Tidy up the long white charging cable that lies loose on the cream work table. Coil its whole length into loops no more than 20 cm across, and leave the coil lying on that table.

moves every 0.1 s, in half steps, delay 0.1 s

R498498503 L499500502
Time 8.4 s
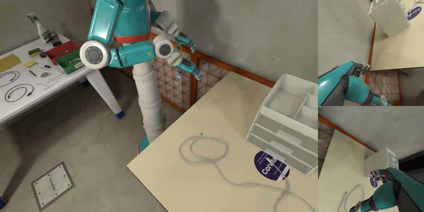C548 R515611382500600500600500499063t510492581i514569582m503570583r492570580l481569568e445572372 L517616432500600500400500501063t510508581i514431582m503430583r492430580l481431568e475587481

Rm500499500
Ri499500500m500487499r500493501l500499501 L498498503
Rt500500499i497500499m500471490r500472496l501484505
R497500501t500499498i496500498m501463475r501460481l504464497
Rt500500498i497500498m501472471r502465465l505459479
Rr502483467l504473470
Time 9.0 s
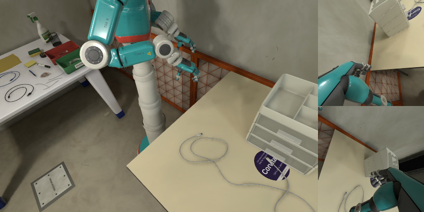C548 R515611382500600500600500499052t510493581i511568582m503542573r492544577l483552572e445572372 L517616433500600500400500501063t510508581i514431582m503430583r492430580l481431568e475587481

Rr501496481l501492475
Rm501499495r500500494l500500488
Rm501500496
R501494496500510500500t500503501i500498501r500500499l500500498
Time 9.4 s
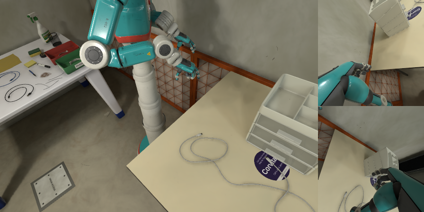C548 R515611382500600500600500499046t510493579i510569580m504529552r494526544l486526542e445572372 L517616433500600500400500501063t510508581i514431582m503430583r492430580l481431568e475587481

R501488484500526500500t500508502i500492502m500500498r500500498l500500498
R503482475498534499500t500503497i500497497m499500500r500500499l500500499 L497498505
R504482473498538499500t500503500i500497500 L496496509
R504482473500538500500t500497498i500503497r500500501 L496496509
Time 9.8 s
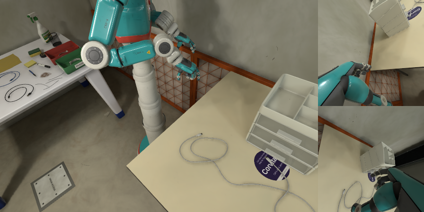C548 R516609378500600500599500483038t510498580i510563581m504529549r494526543l486526539e445574375 L517616433500600500400500501063t510508581i514431582m503430583r492430580l481431568e475587481

R504482473500538500500t500501496i500498496 L495496511
R504482473500538500500i500498495m501500500 L495496511
R501482474500538500500t500503496i500497496 L495494514
R501482474500538500500t500504496i500497496 L494492515
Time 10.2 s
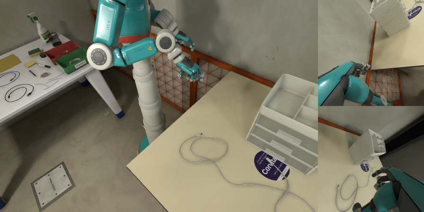C548 R517605372500600500590500456037t510498576i510562576m504529549r494526544l486526539e448578379 L517615435500600500400500501063t510508581i514431582m503430583r492430580l481431568e475587483

R504482473498538499500t500503500i500497500 L493492517
R504482473498538499500t500506500i500494500m500500498r500500498l500500499 L493494517
R503482475500538500500t500501500i500499500m499500500r500501500l501500500 L492494519
R503482475500536500500t500504499i500496499m500500499r500500499l500500499 L492492519
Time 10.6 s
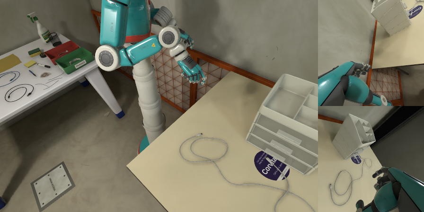C548 R518602365500600500573500432032t510502574i510559575m504529549r494526543l486526539e453581381 L516614438500600500400500501063t510508581i514431582m503430583r492430580l481431568e474587486

R504482473499536502500t500502498i500499498m500500501r500500501l500500501 L494492520
R502482472499538502500i500498499 L495492518
R502482472498538499500i500496500 L495492518
R504482473498538499500t500505499i500495500 L492492519
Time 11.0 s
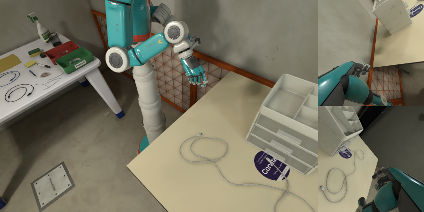C548 R519598359500600500552501414026t510506573i510556573m504529549r494526543l486526539e461584382 L515612442500600500400500501063t510508581i514431582m503430583r492430580l481431568e472586489

R503482475500538500500i500495500 L492492519
R501482474500538500500i501496500 L493492517
R502482472500538500500t500503500i500496500 L493492517
R504482473500536500500i500496500 L493494517
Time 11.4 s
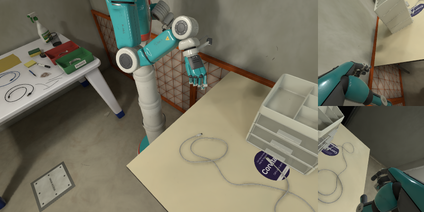C548 R520594353500600500525500403019t510510572i510550573m504529549r494526544l486526540e469584381 L514610445500600500400500501063t510508581i514431582m503430583r492430580l481431568e471585492

R504482473500536500500t500498501i500499500 L494494515
R502482472498538499500t500503500i501495499m500500499r500500499l500500499 L495494514
R502482472498538499500t501504500i500499500m499500500r499500500e553496512 L494494513
R504482473500538500500t500504499i500497499m500500499r500500499e562496526 L495496511
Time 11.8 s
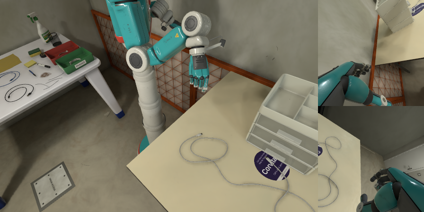C548 R521591347500600500497500400017t510511572i511547573m504529549r494526544l486526540e478583379 L513609448500600500400500501063t510508581i514431582m503430583r492430580l481431568e470584495

R504482476499538502500t501506498i501495498m500500498r500500498l501500498e563488521 L496496509
R503482475499536502500t500502500i500501500m500500501r500500501l501500500e555484511 L497498508
R501482474500536500500m500500501r500500501e549480502 L497498505
R501486481500528500500t500499501l500500501e536482498
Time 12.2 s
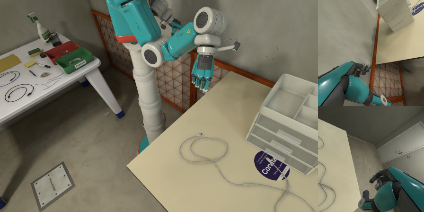C548 R523587341500600500469500405009t511517571i512542572m504529547r493526542l486526538e491581383 L513608450500600500400500501063t510508581i514431582m503430583r492430580l481431568e470583497

R498492492l500500501e516490499 L496498502
hold
R496500502498500499500
R498500503
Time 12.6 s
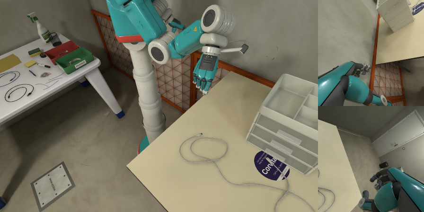C548 R523585338500600500457500410011t511516572i511546573m504529549r493526544l486526539e496578383 L512608450500600500400500501063t510508581i514431582m503430583r492430580l481431568e469583497

L499500502
R499498502
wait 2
L496500502
hold
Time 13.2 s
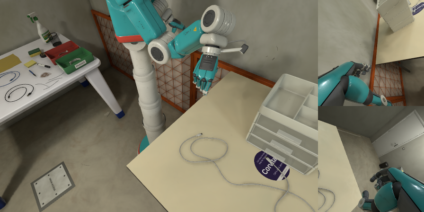C548 R523586338500600500457500410011t511516572i511546573m504529549r493526544l486526539e496578383 L512608450500600500400500501063t510508581i514431582m503430583r492430580l481431568e470583497

L498498503
hold
hold
R498502503 L497504501e506504502
R496510502e508512506 L497512501e506512502
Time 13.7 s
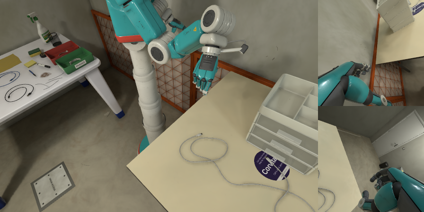C548 R523586338500600500457500410011t511516572i511546573m504529549r493526544l486526539e496578383 L512608450500600500400500501063t510508581i514431582m503430583r492430580l481431568e469583498

R497518501e510520510 L498520503e503522502
R499526502e510526507 L498526503e502528501
R498534503e508534506 L496534502e501536498
R498540503e507540507 L497540501e501542498
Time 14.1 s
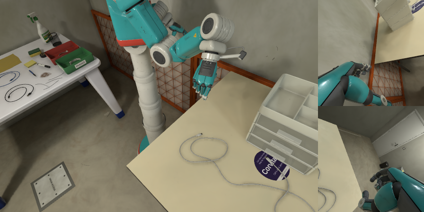C548 R523591338500600500457500410011t511516572i511546573m504529549r493526544l486526539e497583385 L512613450500600500400500501063t510508581i514431582m503430583r492430580l481431568e470587498

R497546501e506542509 L497546501e500542500
R497550501e504542508 L499550502e499540502
R498546503e504542508 L498548503e499540502
R498540503e507540505 L498542503e502542501
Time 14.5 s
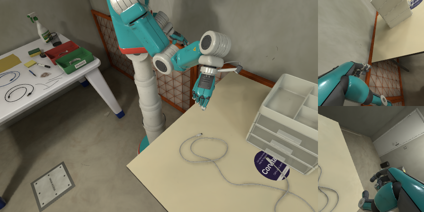C548 R523601338500600500457500410011t511516572i511546573m504529549r493526544l486526539e498592386 L512624450500600500400500501063t510508581i514431582m503430583r492430580l481431568e470596498

R497540501e505540503 L497542501e503542499
R497538501e505540503 L497540501e503542499
R497540501e505540503 L497540501e503542499
R499542502e505540503 L499542502e503542499
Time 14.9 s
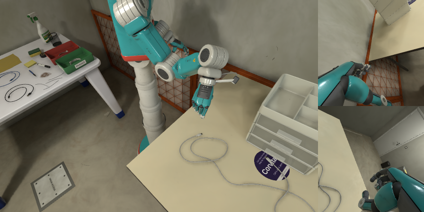C548 R523610338500600500457500410011t511516572i511546573m504529549r493526544l486526539e498601387 L512633450500600500400500501063t510508581i514431582m503430583r492430580l481431568e470605498

R498540503e505540503 L499540502e503542499
R496540502e505540503 L497540501e500542500
R497538501e505540503 L497540501e500542500
R499538502e506540502 L496538502e503542499
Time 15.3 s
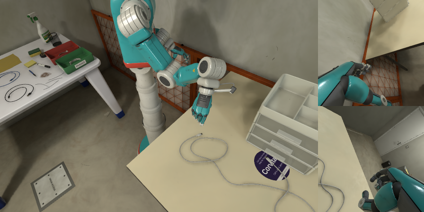C548 R523620338500600500457500410011t511516572i511546573m504529549r493526544l486526539e499610388 L512642450500600500400500501063t510508581i514431582m503430583r492430580l481431568e470614498

R499540502e505542503 L499540502e502542501
R497540501e505540503 L499542502e503542499
R497538501e506540502 L499540502e503542499
R498540503e505542503 L497540501e503542499
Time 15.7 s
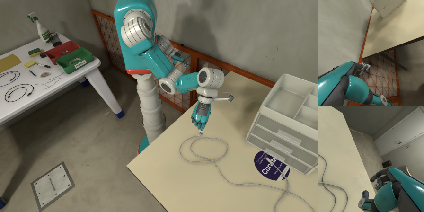C548 R523629338500600500457500410011t511516572i511546573m504529549r493526544l486526539e500619389 L512651450500600500400500501063t510508581i514431582m503430583r492430580l481431568e470623498

R498540503e505542503 L497540501e503542499
R497540501e505540503 L499542502e502542501
R497538501e506540502 L499540502e502540501
R499540502e505540503 L496540502e500540500
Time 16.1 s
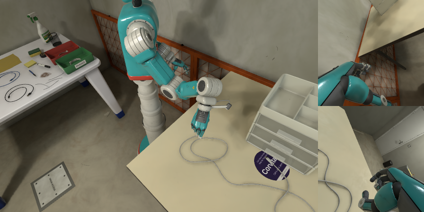C548 R523638338500600500457500410011t511516572i511546573m504529549r493526544l486526539e501628390 L512660450500600500400500501063t510508581i514431582m503430583r492430580l481431568e470632498

R499538502e506540502 L497538501e503542499
R497540501e507540505 L499540502e503542499
R497540501e507540505 L499540502e503542499
R498538503e506540502 L497540501e503542499
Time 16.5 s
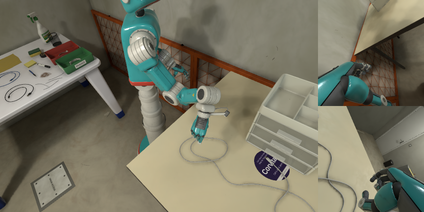C548 R523647338500600500457500410011t511516572i511546573m504529549r493526544l486526539e502637390 L512669450500600500400500501063t510508581i514431582m503430583r492430580l481431568e470641498

R498538503e506540502 L497540501e503542499
R497540501e507540505 L499540502e501542498
R497540501e508540503 L499540502e501542498
R499540502e508540503 L497540501e504542501
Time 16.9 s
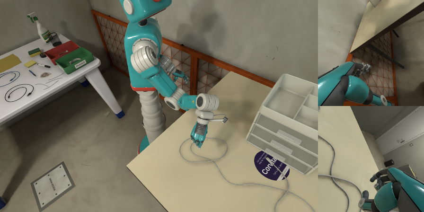C548 R523655338500600500457500410011t511516572i511546573m504529549r493526544l486526539e503646391 L512678450500600500400500501063t510508581i514431582m503430583r492430580l481431568e470649498

R499538502e509540504 L497540501e509540504
R497534501e511538502 L499534502e512540504
R497526501e513536502 L499528502e509542501
R499518502e513526502 L499520502e506530499
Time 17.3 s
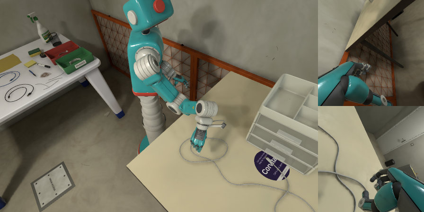C548 R523663338500600500457500410011t511516572i511546573m504529549r493526544l486526539e505655392 L512686450500600500400500501063t510508581i514431582m503430583r492430580l481431568e471658499

R499512502e509512504 L497512501e503516499
Re504502505 L497504501
hold
hold
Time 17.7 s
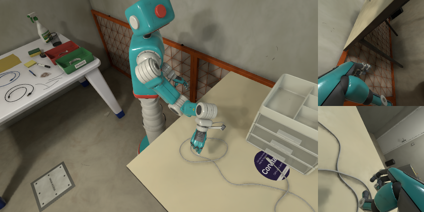C548 R523665338500600500457500410011t511516572i511546573m504529549r493526544l486526539e506659392 L512688450500600500400500501063t510508581i514431582m503430583r492430580l481431568e472663499

hold
R497518501500498500500
R496538499500496500500
R494546501
R496544502
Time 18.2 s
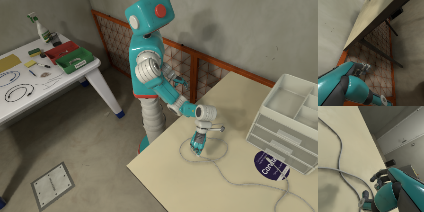C548 R523670338500600500459500409011t511516572i511546573m504529549r493526544l486526539e505660394 L512688450500600500400500501063t510508581i514431582m503430583r492430580l481431568e472663499

R499536502
R499526502
R497514501
hold
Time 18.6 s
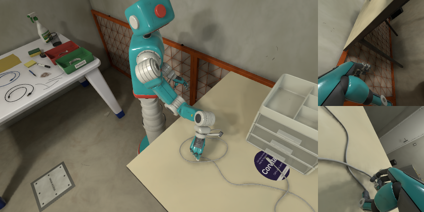C548 R523678338500600500459500409011t511516572i511546573m504529549r493526544l486526539e502662396 L512688450500600500400500501063t510508581i514431582m503430583r492430580l481431568e472663499

hold
R499498502
hold
hold
R497498501
hold
hold
R499498502
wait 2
R497500501
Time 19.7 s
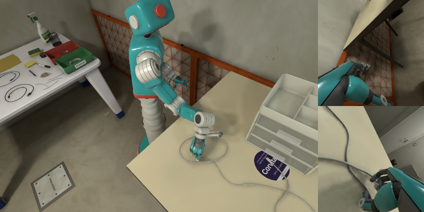C548 R523678338500600500459500409011t511516572i511546573m504529549r493526544l486526539e502662396 L512688450500600500400500501063t510508581i514431582m503430583r492430580l481431568e472663499

R497506501
R497510501
R499510502
R499508502
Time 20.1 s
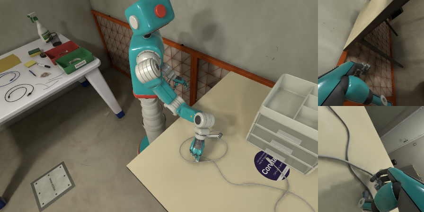C548 R522680338500600500459500409011t511516572i511546573m504529549r493526544l486526539e501662396 L512688450500600500400500501063t510508581i514431582m503430583r492430580l481431568e472663499

R497508501e491504496
R497508501e487506494
R497498501e503500499
hold
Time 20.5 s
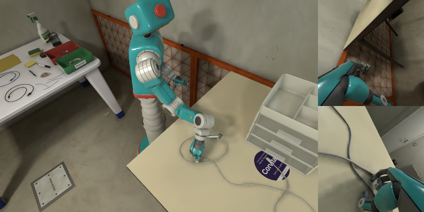C548 R522681338500600500459500409011t511516572i511546572m504529549r493526544l486526539e500663396 L512688451500600500400500501063t510508581i514431582m503430583r492430580l481431568e472663499

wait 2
Ri500500501
hold
R499500502t500502500i500498501
Rt500505500i500495500
R499500502
Ri500495500
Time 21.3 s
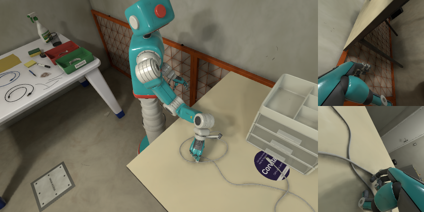C548 R522681338500600500459500409009t511517572i511544573m504529549r493526544l486526539e500662396 L512688451500600500400500501063t510508581i514431582m503430583r492430580l481431568e472663499

Rt500502500i500495500
Ri500495500
Rt500497500i501495500
Ri501495500
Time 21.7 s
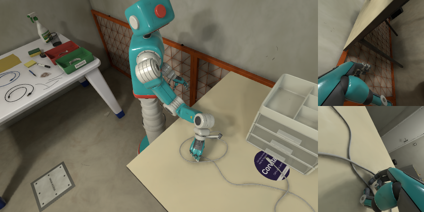C548 R522681338500600500459500409002t511521572i512538573m504529549r493526544l486526539e500663396 L512688450500600500400500501063t510508581i514431582m503430583r492430580l481431568e472663499

Ri501496500
Ri500496500
Ri500496499
Ri500496499
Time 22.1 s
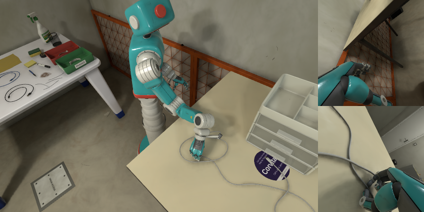C548 R522681338500600500459500409003t511518572i513533573m504529549r493526544l486526539e500663396 L512688450500600500400500501063t510508581i514431582m503430583r492430580l481431568e472663499

R499500502t501506499i501498498
R499502502t501510498i501496497m500500498r500500498l500500498
hold
Rm500500498l501500498
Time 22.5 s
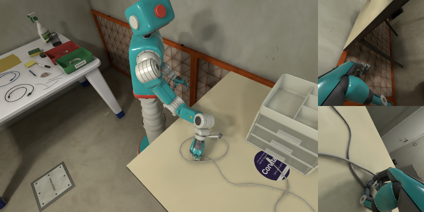C548 R523681338500600500459500409000t511521572i513531572m504529548r493526543l486526539e500663396 L512688451500600500400500501063t510508581i514431582m503430583r492430580l481431568e472663499

Rm500500498r500500498l501500498
Rm500500498
Ri501495497m500500498r500500498
Rm500500498r500500498l500500499
R497498498m500500498
R496492499
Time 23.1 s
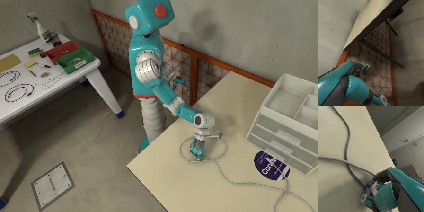C548 R523681338500600500459500409000t511522572i513531572m504529544r494526539l486526536e501662396 L512688451500600500400500501063t510508581i514431582m503430583r492430580l481431568e472663499

R497484501500498500500t501507497r500501499l500501499
R496478502m500501499
R490470500497496501500
R484464499497494501500r500501499
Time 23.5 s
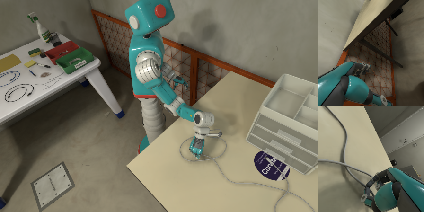C548 R522677338500600500460500408000t511522572i513531572m504529543r494527538l486527535e501662396 L512688450500600500400500501063t510508581i514431582m503430583r492430580l481431568e472663499

R485472497
R491486499499498502500l500501500
R497496501
hold
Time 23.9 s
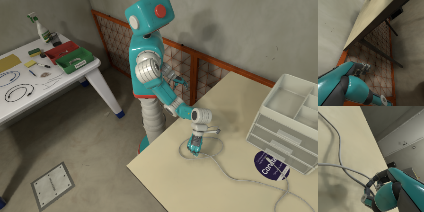C548 R520673337499600498463498407000t511522572i513531572m504530543r494528538l486527535e501662395 L512688450500600500400500501063t510508581i514431582m503430583r492430580l481431568e472663499

hold
R481470499496494502500
R463440494491490506500
R452422492488486506500
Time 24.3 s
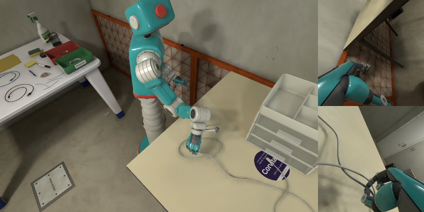C548 R518668337498600496465496406000t511522572i513531572m504530543r494528538l486528535e501662394 L512688450500600500400500501063t510508581i514431582m503430583r492430580l481431568e472663499

R450414492487484508500
R448412491485484507500
R448412491485484507500e515478457
R447412493485484507500e536466462
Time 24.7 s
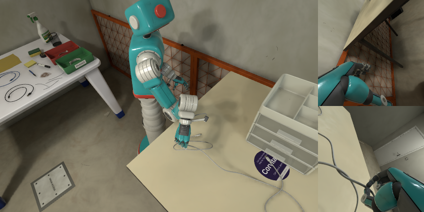C548 R507650334493599486477484404000t511522572i513531572m504530543r494528538l486528535e500661386 L512688450500600500400500501063t510508581i514431582m503430583r492430580l481431568e472663499

R445412491485484507500e549452461
R445412491485484507500e551438455
R445410491485484507500e547424450
R445412491484482506500e540410445
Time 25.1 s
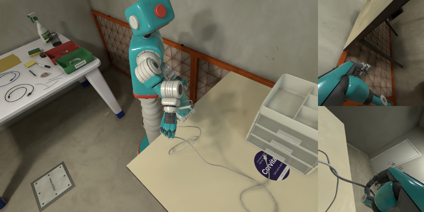C548 R496631332492596474490473404000t511522572i513531572m504530543r494528538l486528535e509651377 L512688450500600500400500501063t510508581i514431582m503430583r492430580l481431568e472663499

R445412491484482506500e532398447
R447412493484482506500e518388449
R447410493484482506500e502382455
R445410491485484504500e491382464
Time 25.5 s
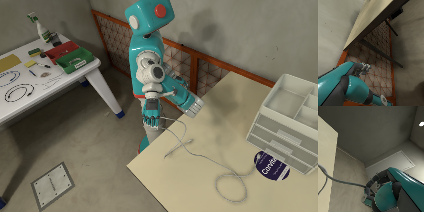C548 R484612330492592462504462408000t511522572i513531572m504530543r494528538l486528535e516628365 L512688450500600500400500501063t510508581i514431582m503430583r492430580l481431568e472663499

R445412491483484503500e480384476 Le501500498
R445414491483482503500e472388488
R448418494484484501500e468396500
R455430495487486501500e470410511
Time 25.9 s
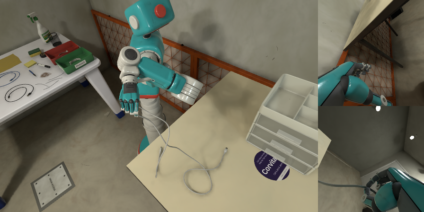C548 R473593327496587451516452414000t511522572i513531573m504530543r494528538l486528535e511603359 L512688450500600500400500501063t510508581i514431582m503430583r492430580l481431568e472663499

R463446497490490500500e476428517
R478470500493494500500e487460513
R492488502
hold
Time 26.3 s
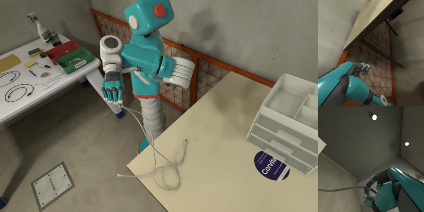C548 R467583326499584445522447418000t511522572i513531573m504530543r494528538l486528535e505587361 L512688450500600500400500501063t510508581i514431582m503430583r492430580l481431568e472662499

hold
hold
hold
hold
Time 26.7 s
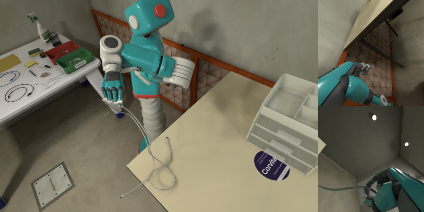C548 R467583326499584445522447418000t511522572i513531573m504530543r494528538l486528535e505587361 L512688450500600500400500501063t510508581i514431582m503430583r492430580l481431568e472662499

hold
hold
hold
hold
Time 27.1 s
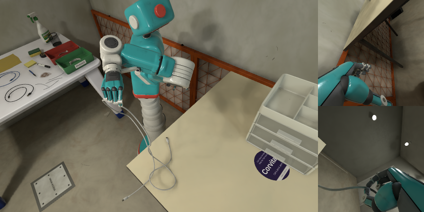C548 R467583326499584445522447418000t511522572i513531573m504530543r494528538l486528535e505587361 L512688450500600500400500501063t510508581i514431582m503430583r492430580l481431568e472662499

hold
hold
hold
hold
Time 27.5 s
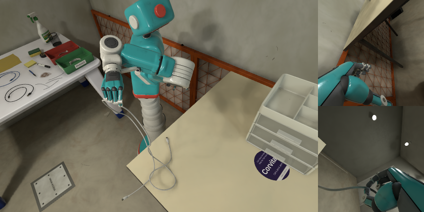C548 R467583326499584445522447418000t511522572i513531573m504530543r494528538l486528535e505587361 L512688450500600500400500501063t510508581i514431582m503430583r492430580l481431568e472662499

hold
hold
R522506518503508495500e532506524
R546516532508514491500e561512549
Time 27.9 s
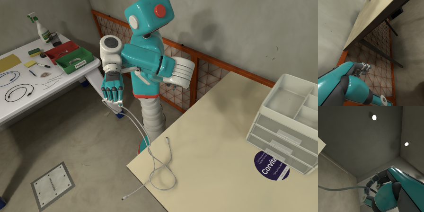C548 R468584326499584445521447418000t511522572i513531573m504530543r494528538l486528535e505587361 L512688450500600500400500501063t510508581i514431582m503430583r492430580l481431568e472662499

R565520540512518489500e574518568
R571524542515518489500e574524583
R572528540515518489500e567540583
R573528538515518489500e552560562
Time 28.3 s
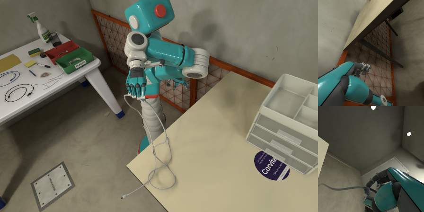C548 R483589335499589454506454412000t511522572i513531573m504530543r494528538l486528535e520591375 L512688450500600500400500501063t510508581i514431582m503430583r492430580l481431568e472662499

R573528535513516487500e538572543
R575530532513514487500e529578535
R574534529513512487500e520572538
R574536527513510487500
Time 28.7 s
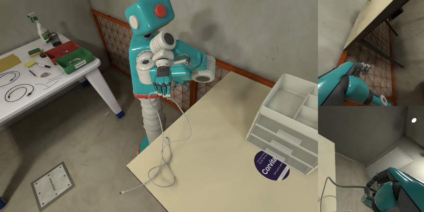C548 R499596342501593463491463407000t511522572i513531573m504530543r494528538l486528535e529605386 L512688450500600500400500501063t510508581i514431582m503430583r492430580l481431568e472663499

R575536525512510489500
R575538522512508489500
R572542518513506487500
R572544515512506489500e494552520
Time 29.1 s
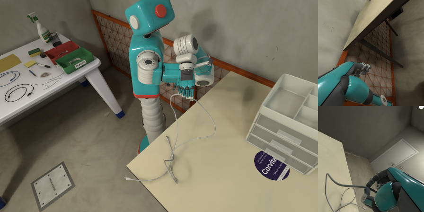C548 R516604347507596472482473405000t511522572i513531572m504530543r494528538l486528535e531618395 L512688451500600500400500501063t510508581i514431582m503430583r492430580l481431568e472663499

R571548513512504489500e488554506
R569552509512502489500e487550501
R564558505513500492500e486544503
R559562502512498494500e485542504
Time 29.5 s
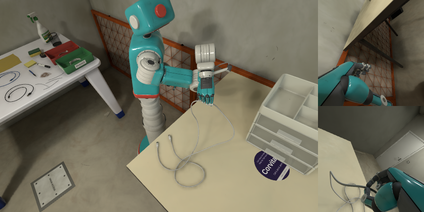C548 R532616350513597481478484404000t511522572i513531572m504530543r494528538l486528535e529629397 L512688451500600500400500501063t510508581i514431582m503430583r492430580l481431568e472662499

R551568496512496494500e481542499
R542572488511492498500e481540496
R532570468509482501500
R522566450508472506500
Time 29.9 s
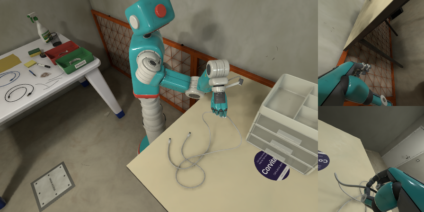C548 R543631348515598490483492402000t511522572i513531572m504530543r494528538l486528535e525639397 L512688451500600500400500501063t510508581i514431582m503430583r492430580l481431568e472662499

R516560441507468507500
R513554439504466508500
R510550436502464508500
R511546435500464510500
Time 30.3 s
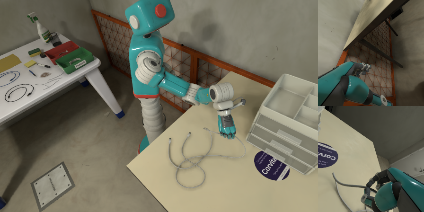C548 R547644335511599498507497400000t511522572i513531572m504530543r494528538l486528535e522643391 L512688450500600500400500501063t510508581i514431582m503430583r492430580l481431568e472662499

R510544436500464510500
R507542437500464510500
R507540437499466509500
R501536442499468509500
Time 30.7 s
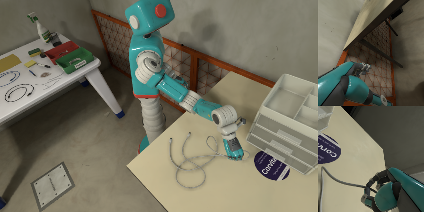C548 R549654321503600501533500406000t511522572i513531572m504530543r494528538l486528535e518643380 L512688450500600500400500501063t510508581i514431582m503430583r492430580l481431568e472662499

R469522471498482506500
R433508505499498502500
R416500523500506500500
R411498524500508500500e483536525
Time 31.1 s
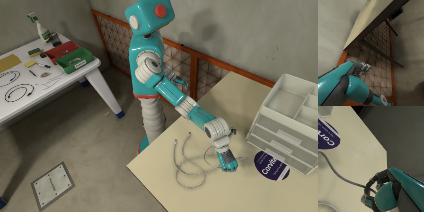C548 R541659316500600500542500409000t511522572i513531572m504530543r494528538l486528535e514645375 L512688450500600500400500501063t510508581i514431582m503430583r492430580l481431568e472662499

R408500517e483530518
R407502511e475526507
R410512504499494502500
R413524496499486502500
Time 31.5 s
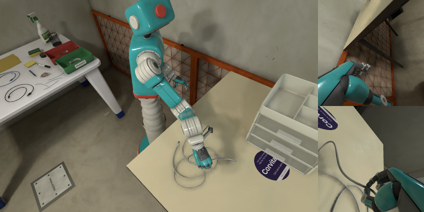C548 R521660319500600500541500409000t511522572i513531572m504530543r494528538l486528535e509652379 L512688450500600500400500501063t510508581i514431582m503430583r492430580l481431568e472663499

R417536489500480500500
R424544487502474501500
R437544486500472500500
R450540485500474500500e453512484
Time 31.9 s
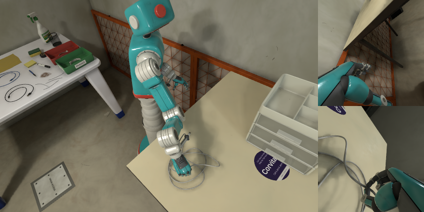C548 R505668317500600500555500417000t511522572i513531572m504530543r494528538l486528535e499657376 L512688450500600500400500501063t510508581i514431582m503430583r492430580l481431568e472662499

R461534486500478500500
R472526488500482500500
R481518492500486500500
R486512493500490500500
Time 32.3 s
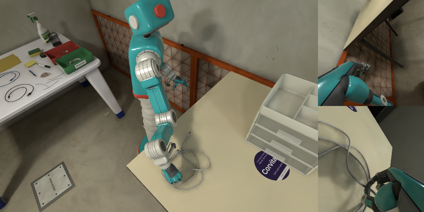C548 R497675313500600500568500426000t511522572i513531572m504530543r494528538l486528535e491659373 L512688450500600500400500501063t510508581i514431582m503430583r492430580l481431568e472662499

hold
hold
R498498503
hold
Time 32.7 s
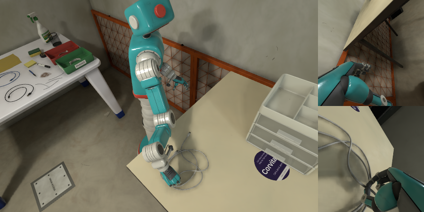C548 R496677313500600500570500429000t511522572i513531572m504530543r494528538l486528535e489658372 L512688450500600500400500501063t510508581i514431582m503430583r492430580l481431568e472662499

hold
Rt501505498i500498498m500500501r500500501
Rt501503499i500503500m500499504r500498502l501499502
Rt501501500i499507501m500499503r500500503l501498504
Ri499507501m500499505r500499503
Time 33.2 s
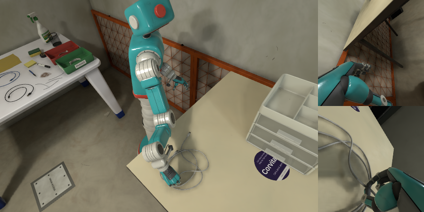C548 R496677313500600500570500428000t511522572i513532572m504530544r494527539l486527535e489659372 L512688450500600500400500501063t510508581i514431582m503430583r492430580l481431568e472662499

Ri499506501l500499503
Ri500503500l500500501
Ri500501500r500500501l500500501
Rt500496500i500503500r500500501
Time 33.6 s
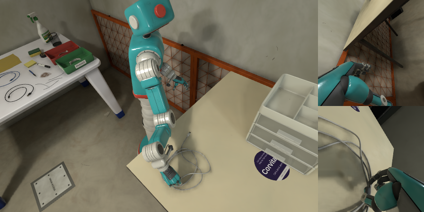C548 R496677313500600500570500428001t512523572i512540573m504529549r494526542l486526539e489659372 L512688450500600500400500501063t510508581i514431582m503430583r492430580l481431568e472662499

Rr500500501
Rr500500501
hold
Rt499496500i499503500
hold
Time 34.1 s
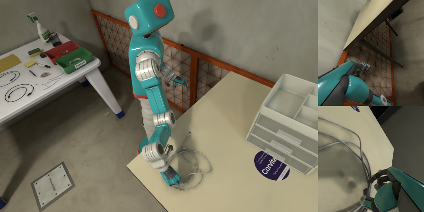C548 R496677313500600500570500428006t512519572i512543573m504529549r494526543l486526539e489659372 L512688450500600500400500501063t510508581i514431582m503430583r492430580l481431568e472662499

hold
Rt500499500
R497496501t500497500i500504500
hold
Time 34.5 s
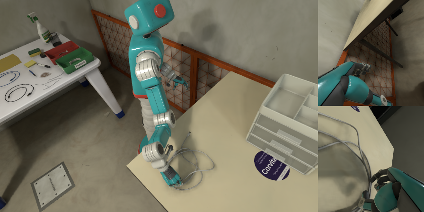C548 R496677313500600500570500428011t511516572i511545573m504529549r494526543l486526539e489659372 L512688450500600500400500501063t510508581i514431582m503430583r492430580l481431568e472662499

R499496502t500496500i500504499
R499494502t499495500i499504499
R499492502t499495500i499504500
R499492502t499495500i499505500
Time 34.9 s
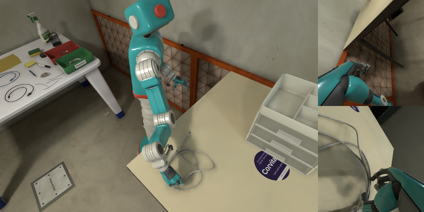C548 R496676313500600500570500428017t511512572i511550573m504529549r494526543l486526539e489658372 L512688450500600500400500501063t510508581i514431582m503430583r492430580l481431568e472662499

R499492502i500504500
R499490502t500494500i500506500
R499486502i500506500
R499484502t500493502i500506502
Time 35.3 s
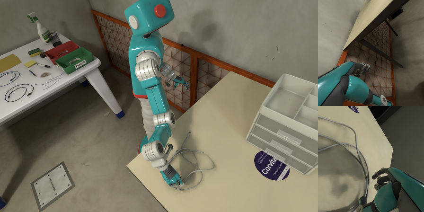C548 R496674313500600500570500428025t510507572i510556573m504529549r494526543l486526539e489658371 L512688450500600500400500501063t510508581i514431582m503430583r492430580l481431568e472662499

R498480503t500496501
R506474512500506500500t500497501i500502501
R517468521500512500500
R527458531500516500500
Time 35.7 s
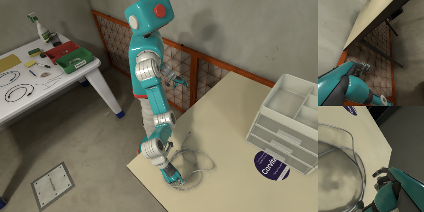C548 R497670313500600500569500427034t510500574i510562575m504529549r494526543l486526539e490657371 L512688450500600500400500501063t510508581i514431582m503430583r492430580l481431568e472662499

R536450539500522500500
R545450551500528500500
R552450558500532500500
R555454562500534500500
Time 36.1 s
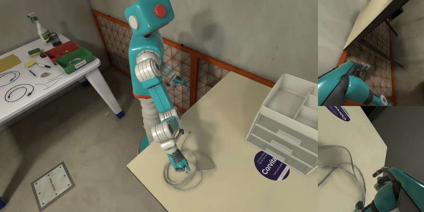C548 R505661322500600500556500417035t510500574i510562574m504529549r494526543l486526539e497658375 L512688450500600500400500501063t510508581i514431582m503430583r492430580l481431568e472662499

R556460563500534500500
R557464561500534500500
R556470560500534500500
R551478557499532497500
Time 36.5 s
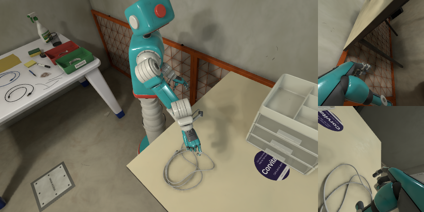C548 R517652335499600500533500406035t510500574i510562574m504529549r494526543l486526539e505656383 L512688450500600500400500501063t510508581i514431582m503430583r492430580l481431568e472662499

R544486549499528497500
R526492530500516500500
R506496512
hold
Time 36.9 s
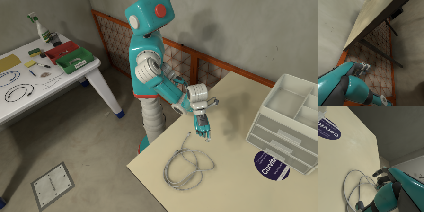C548 R527648344500600500514500401035t510500574i510562574m504529549r494526543l486526539e510655390 L512688451500600500400500501063t510508581i514431582m503430583r492430580l481431568e472662499

hold
R498500499500500500500
hold
R495502497500508500500t500502498i500498498
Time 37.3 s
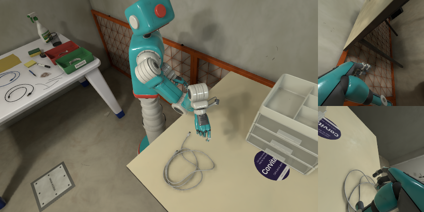C548 R527648345500600500514500401035t510500574i510562574m504529549r494526543l486526539e511655390 L512688450500600500400500501063t510508581i514431582m503430583r492430580l481431568e472662499

R485508490500522500500t500505500i500496500
R480514484500532500500t500504499i500496499
R479518481500536500500t500504500i500497500
R481520482500536500500t500502499i500497499
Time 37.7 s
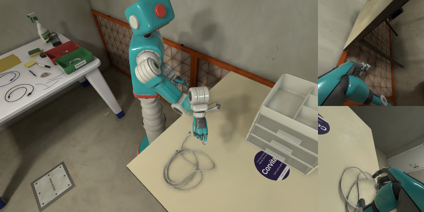C548 R524651342500600500496500400029t510504573i510558574m504529549r494526543l486526539e510655390 L512688450500600500400500501063t510508581i514431582m503430583r492430580l481431568e472662499

R481522482500536500500t500502499i500499499
R480524484500536500500t500504499i500496499l500500499
R478526482498536499500i500497500l500501500
R479528481498534499500t500504500i500495500l500501500
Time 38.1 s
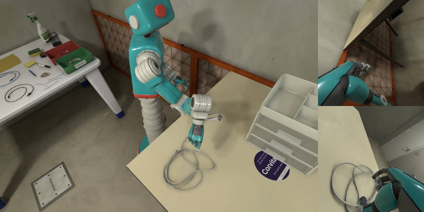C548 R520656338500600500469500405024t510507572i510555572m504529549r494526543l486526539e509656390 L512688450500600500400500501063t510508581i514431582m503430583r492430580l481431568e472662499

R479530481500534500500l500500501
R478534482500536500500t501503500i501495500
R481538482500536500500
R482538483500532500500i500496500
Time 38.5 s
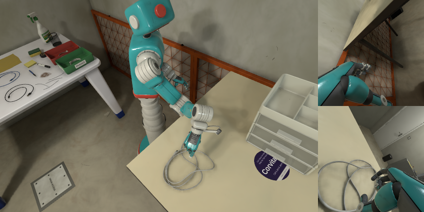C548 R516664333500600500445500416018t510511572i511550573m504529549r494526543l486526540e508657390 L512688450500600500400500501063t510508581i514431582m503430583r492430580l481431568e472662499

R483538486500528500500t500499500i500498500l500500499
R487528491500520500500t500504500i501494499m500500499r500500499
R492512497500510500500t500502500i500499500m500500501r500500501
Rt500505499i500496499m500500499r499500500
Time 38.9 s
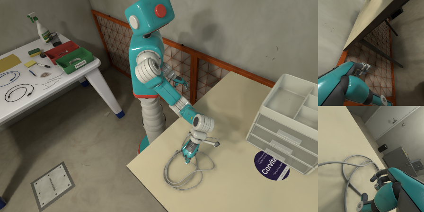C548 R513671331500600501431500428014t511513572i511545572m504529548r494526543l486526539e507657389 L512688450500600500400500501063t510508581i514431582m503430583r492430580l481431568e472662499

R499498502t500502500i499502501m500500501r500500501
hold
R499508502i500502501
R499524502
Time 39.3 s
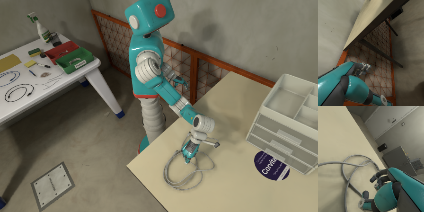C548 R513671330500600500431500428011t511516572i511546573m504528549r494526544l486526539e507657389 L512688450500600500400500501063t510508581i514431582m503430583r492430580l481431568e472662499

R497532501
R497530501
R498526503
R498520503
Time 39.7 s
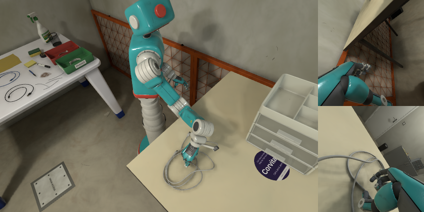C548 R513678330500600500431500428012t511516572i511546573m504529549r494526544l486526539e506658390 L512688450500600500400500501063t510508581i514431582m503430583r492430580l481431568e472662499

R497514501
R497512501
R499508502
hold
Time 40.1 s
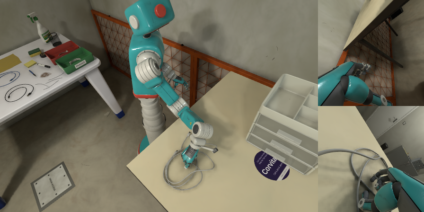C548 R513681330500600500431500428011t511516572i511546572m504529549r494526544l486526539e505659391 L512688450500600500400500501063t510508581i514431582m503430583r492430580l481431568e472662499

hold
Rt501505500i500496501
R499500502
Ri500496501
Ri500496501
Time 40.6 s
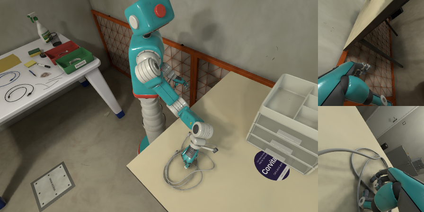C548 R513681331500600500431500428007t511519572i511543572m504529549r494526544l486526539e505659391 L512688451500600500400500501063t510508581i514431582m503430583r492430580l481431568e472662499

Rt500501500i501496500
Rt500501500i501496500
Rt499502500i500496500
Rt500503500i500496501
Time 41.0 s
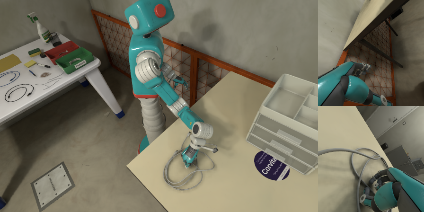C548 R513681331500600500431500428002t512521572i512539572m504529549r494526544l486526539e505659391 L512688450500600500400500501063t510508581i514431582m503430583r492430580l481431568e472662499

Ri500496501
Rt500503501i500496501
Rt500504500i501496500
Ri501496499
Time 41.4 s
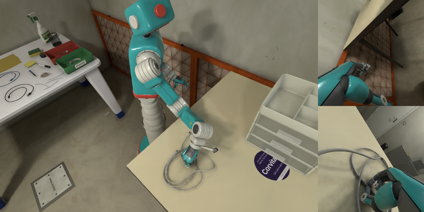C548 R513681331500600500431500428000t511523572i512534573m504529549r494526544l486526539e505659391 L512688451500600500400500501063t510508581i514431582m503430583r492430580l481431568e472662499

Rt500505500i501496499
Rt500502499i500498499
R499500502t500505497i500495497m500500498r500500499l500500499
Rt500506496i500494496r500500498l500500498
Rm500500498
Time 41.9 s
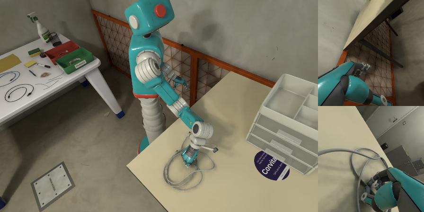C548 R513681331500600500431500428000t511524573i512534573m504529548r494526543l486526538e505659391 L512688451500600500400500501063t510508581i514431582m503430583r492430580l481431568e472662499

Rm500500498r500500498
Rm500500498r500500498l501500498
Rm500500498
Rm500500498r500500498
R500498500497500501500m500500498
R506486502491496506500m500500498l500501499
R513472502487492513500
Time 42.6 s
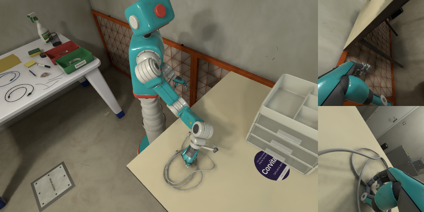C548 R513681331500600500431500428000t512524572i512534573m504529544r494526540l487526535e505659391 L512688450500600500400500501063t510508581i514431582m503430583r492430580l481431568e472662499

R518462502481490516500m500501499r499501499
R518456502478488519500
R515454503475488519500
R512456504475490519500r500501499
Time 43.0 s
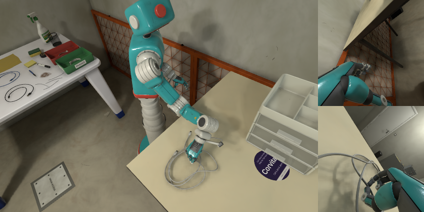C548 R517673331489598486437482424000t512524572i512534573m504529543r493527539l486527535e505659392 L512688450500600500400500501063t510508581i514431582m503430583r492430580l481431568e472662499

R509458504475490519500
R508460503475492519500
R501464498473494518500
R494470491473498518500
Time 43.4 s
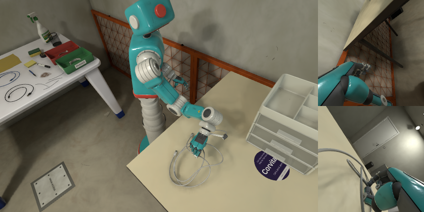C548 R519664330476591467447459426000t512524572i512534573m504530543r493528538l486527535e505660393 L512688450500600500400500501063t510508581i514431582m503430583r492430580l481431568e472662499

R484480474481502514500
R476490461489504509500e484502463
R474494463492506504500e481502458
R477496470496506502500
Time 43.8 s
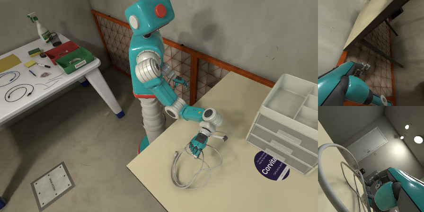C548 R516659325467583454452444433000t512524572i512534573m504530543r493528538l486527535e501661389 L512688451500600500400500501063t510508581i514431582m503430583r492430580l481431568e472662499

R483498479
R489498485499502502500
R491498492
hold
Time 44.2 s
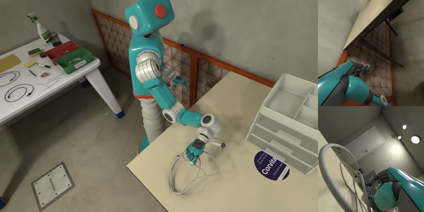C548 R513659319464581454451441436000t512524572i512534573m504530543r493528538l486527535e500660384 L512688450500600500400500501063t510508581i514431582m503430583r492430580l481431568e472663499

hold
hold
hold
hold
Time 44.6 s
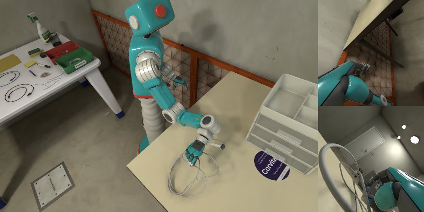C548 R512659319464581454451441436000t512524572i512534573m504530543r493528538l486527535e499660384 L512688450500600500400500501063t510508581i514431582m503430583r492430580l481431568e472663499

hold
R491500520495506504500
R482502541487512508500
R471506556484514513500
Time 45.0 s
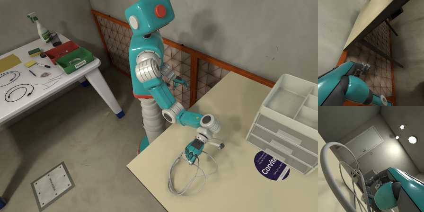C548 R511659322461579453450438439000t512524572i512534573m504530543r493528538l486527535e499661385 L512688450500600500400500501063t510508581i514431582m503430583r492430580l481431568e472663499

R468508561484510513500
R473510550490496508500
R480512530498482503500
R488510511503472499500e452512510
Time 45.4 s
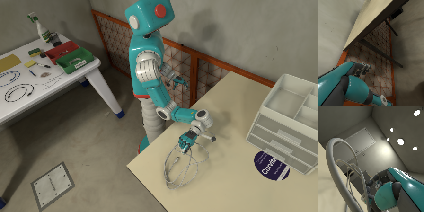C548 R506661332455571446454430446000t512524572i512534573m504530543r493528538l486527535e492666393 L512688451500600500400500501063t510508581i514431582m503430583r492430580l481431568e472663499

R493506503506468495500e446508494
R496504499509466494500e445504489
R496502499509464497500e443502485
R497502498509464497500e440498481
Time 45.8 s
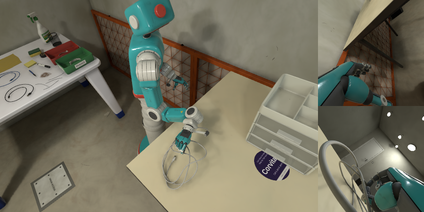C548 R505663333471575440467434433000t512524572i512534573m504530543r493528538l486527535e480668393 L512688450500600500400500501063t510508581i514431582m503430583r492430580l481431568e472662499

R495502497509464497500e441492479
R495502497509464497500e441488476
R496502499509466497500e439484472
R497502498508466498500e439478472
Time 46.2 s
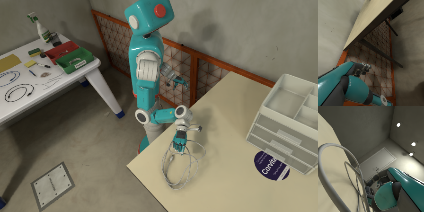C548 R505664332489580441486440422000t512524572i512534573m504530543r493528538l486527535e467666389 L512688450500600500400500501063t510508581i514431582m503430583r492430580l481431568e472662499

R495502497508464498500
R496502495510464500500
R498500492507466500500
R508492481501472498500
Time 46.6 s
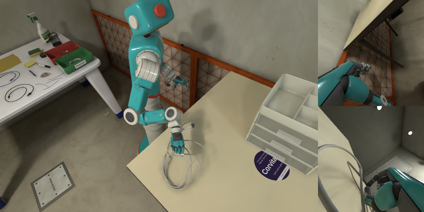C548 R505665331505584445507445417000t512524572i512534573m504530543r493528538l486527535e455661385 L512688450500600500400500501063t510508581i514431582m503430583r492430580l481431568e472662499

R518484466494480498500
R532474457487490498500
R542468453481496496500e537496453
R547464452479498495500
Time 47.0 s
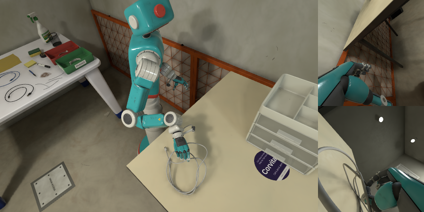C548 R510661323513580441517440422000t512524572i512534573m504530543r493528538l486527535e454658379 L512688450500600500400500501063t510508581i514431582m503430583r492430580l481431568e472662499

R545466453479498495500
R532474461482492495500
R519482472488486496500
R507490486494488498500
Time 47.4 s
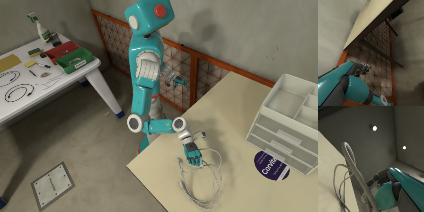C548 R519655313518571432518429432000t512524572i512534573m504530543r493528538l486527535e461657371 L512688450500600500400500501063t510508581i514431582m503430583r492430580l481431568e472663499

R501496496
hold
hold
R499510504511492502500
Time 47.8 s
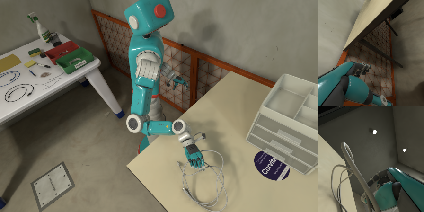C548 R520654312521570431520428433000t512524572i512534573m504530543r493528538l486527535e461656369 L512688450500600500400500501063t510508581i514431582m503430583r492430580l481431568e472663499

R501522506520484506500
R503526507525482510500
R504526505526482511500
R504528505526482511500
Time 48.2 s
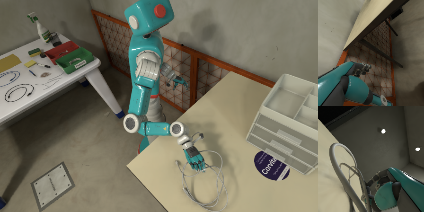C548 R521659313524580445531440426000t512524572i512534573m504530543r493528538l486527535e459654367 L512688450500600500400500501063t510508581i514431582m503430583r492430580l481431568e472663499

R503528507525482513500
R503526507524482514500
R504526505524480514500e495466472
R504526505524480514500e498466472
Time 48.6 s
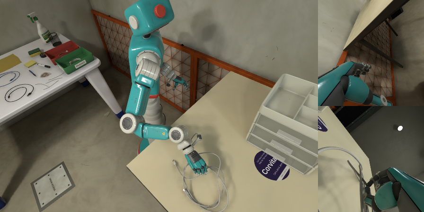C548 R522666314521591464547458422000t512524572i512534573m504530543r493528538l486527535e457649363 L512688450500600500400500501063t510508581i514431582m503430583r492430580l481431568e472663499

R503528507523482516500e504470473
R505528506521482515500e510470475
R505528506520482516500e514470476
R504528505521482519500e519472476
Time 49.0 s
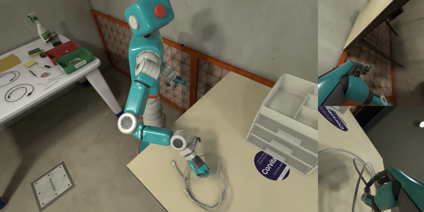C548 R523672316514598483561478424000t512524572i512534573m504530543r493528538l486527535e457642357 L512688450500600500400500501063t510508581i514431582m503430583r492430580l481431568e472663499

R504526505521482519500
R504520505517484514500
R504516505514488512500
R499510504507492507500
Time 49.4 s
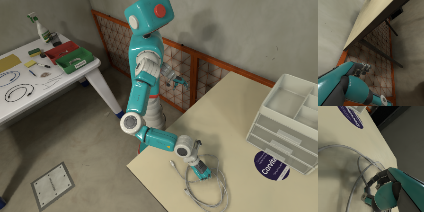C548 R524678317503600498572496431000t512524572i512534573m504530543r493528538l486527535e461636353 L512688450500600500400500501063t510508581i514431582m503430583r492430580l481431568e472662499

hold
hold
hold
hold
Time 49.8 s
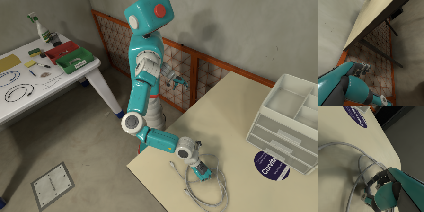C548 R524679317501600500574500433000t512524572i512534573m504530543r493528538l486527535e463635352 L512688450500600500400500501063t510508581i514431582m503430583r492430580l481431568e472662499

Rt500506497i501495497
Rt500503498i500499498m500500501r500500501l500500501
Rt500500499i500503500m500499505r500500503l500499504
R499498502t499499500i499505500m500499503r500499505
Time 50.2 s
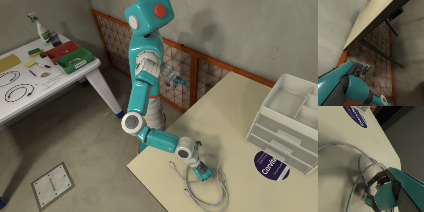C548 R524679317501600500574499433000t512524572i512534572m504530543r493528539l486527535e463635352 L512688450500600500400500501063t510508581i514431582m503430583r492430580l481431568e472662499

Ri499505501
Rt500499500m500500503r500499502
Rt500497500i499504500m500500502r500500501l500500501
Ri500502500m500500502r500500501
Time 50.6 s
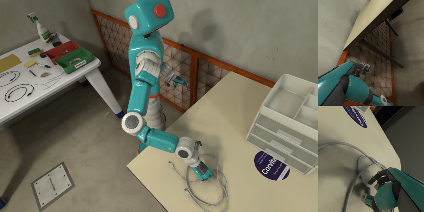C548 R524679317501600500574499433001t511523572i512540573m505529547r493527543l486526539e463635352 L512688450500600500400500501063t510508581i514431582m503430583r492430580l481431568e472662499

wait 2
Rt500497500i500502500
R499496502
Rt500498500
hold
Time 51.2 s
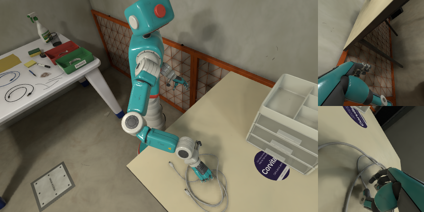C548 R524679317501600500574499433007t511519572i512543573m504529548r493527544l486526539e463635352 L512688450500600500400500501063t510508581i514431582m503430583r492430580l481431568e472662499

Rt500498500i499503500
R498496503
R498494503t499496500i499505500
R497492501t500497500
R497492501t500495500i500504500
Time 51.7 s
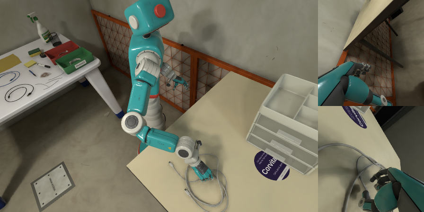C548 R524678317501600500574499433012t511515572i511547573m504529548r493527544l486526539e462635352 L512688450500600500400500501063t510508581i514431582m503430583r492430580l481431568e472662499

R499492502
R499492502t499495500i499504499
R499488502
R498486503t499495500i499505500
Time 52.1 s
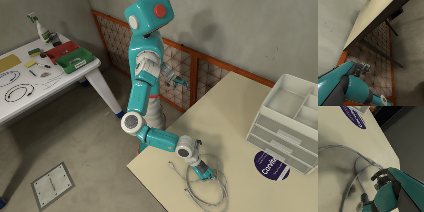C548 R524677317501600500574499433019t510510572i510551573m504529548r493527544l486526539e462635352 L512688450500600500400500501063t510508581i514431582m503430583r492430580l481431568e472662499

R498482503i500503500
R499478504500502500500t500498500
R502470511500504500500
R507462522500506500500
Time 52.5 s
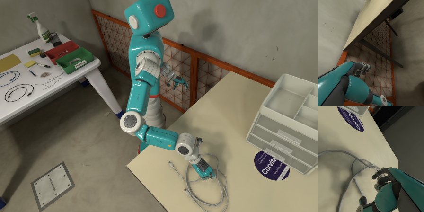C548 R525673318501600500573500432025t510507572i510555573m504529548r493527544l486526539e462634351 L512688450500600500400500501063t510508581i514431582m503430583r492430580l481431568e472662499

R511454530500510500500
R514446539500514500500
R518442551500518500500
R524444560500520500500
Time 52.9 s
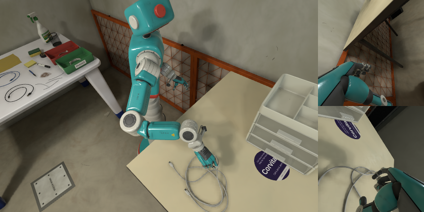C548 R528663325500600500567500426025t510507572i510555573m504529548r493527544l486526539e462633351 L512688450500600500400500501063t510508581i514431582m503430583r492430580l481431568e472662499

R528448565500522500500
R527456567500522500500e542460481
R523466562500522500500
R517478546500516500500
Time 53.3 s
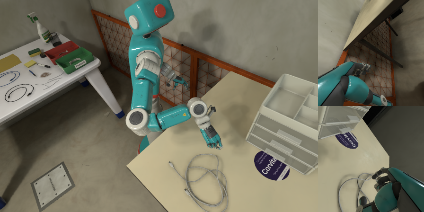C548 R534653338500600500554500416025t510507572i510555573m504529548r493527544l486526539e470627347 L512688450500600500400500501063t510508581i514431582m503430583r492430580l481431568e472662499

R507488525501508498500
R500496507
hold
hold
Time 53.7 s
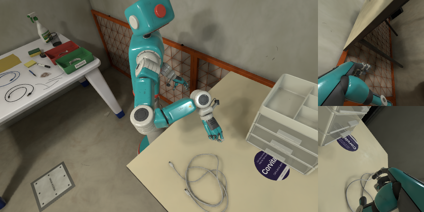C548 R535651343501600500549500413025t510507572i510555573m504529548r493527544l486526539e474623346 L512688450500600500400500501063t510508581i514431582m503430583r492430580l481431568e472662499

hold
hold
hold
hold
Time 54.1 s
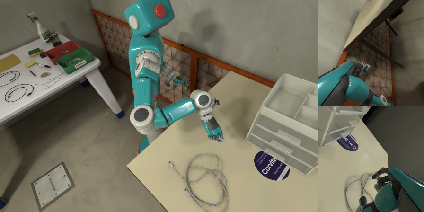C548 R535651342501600500549500413025t510507572i510555573m504529548r493527544l486526539e474623346 L512688450500600500400500501063t510508581i514431582m503430583r492430580l481431568e472662499

hold
hold
hold
hold
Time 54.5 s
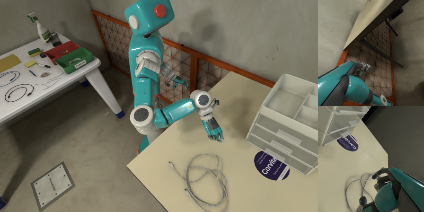C548 R535651342501600500549500413025t510507572i510555573m504529548r493527544l486526539e474623346 L512688450500600500400500501063t510508581i514431582m503430583r492430580l481431568e472662499

done
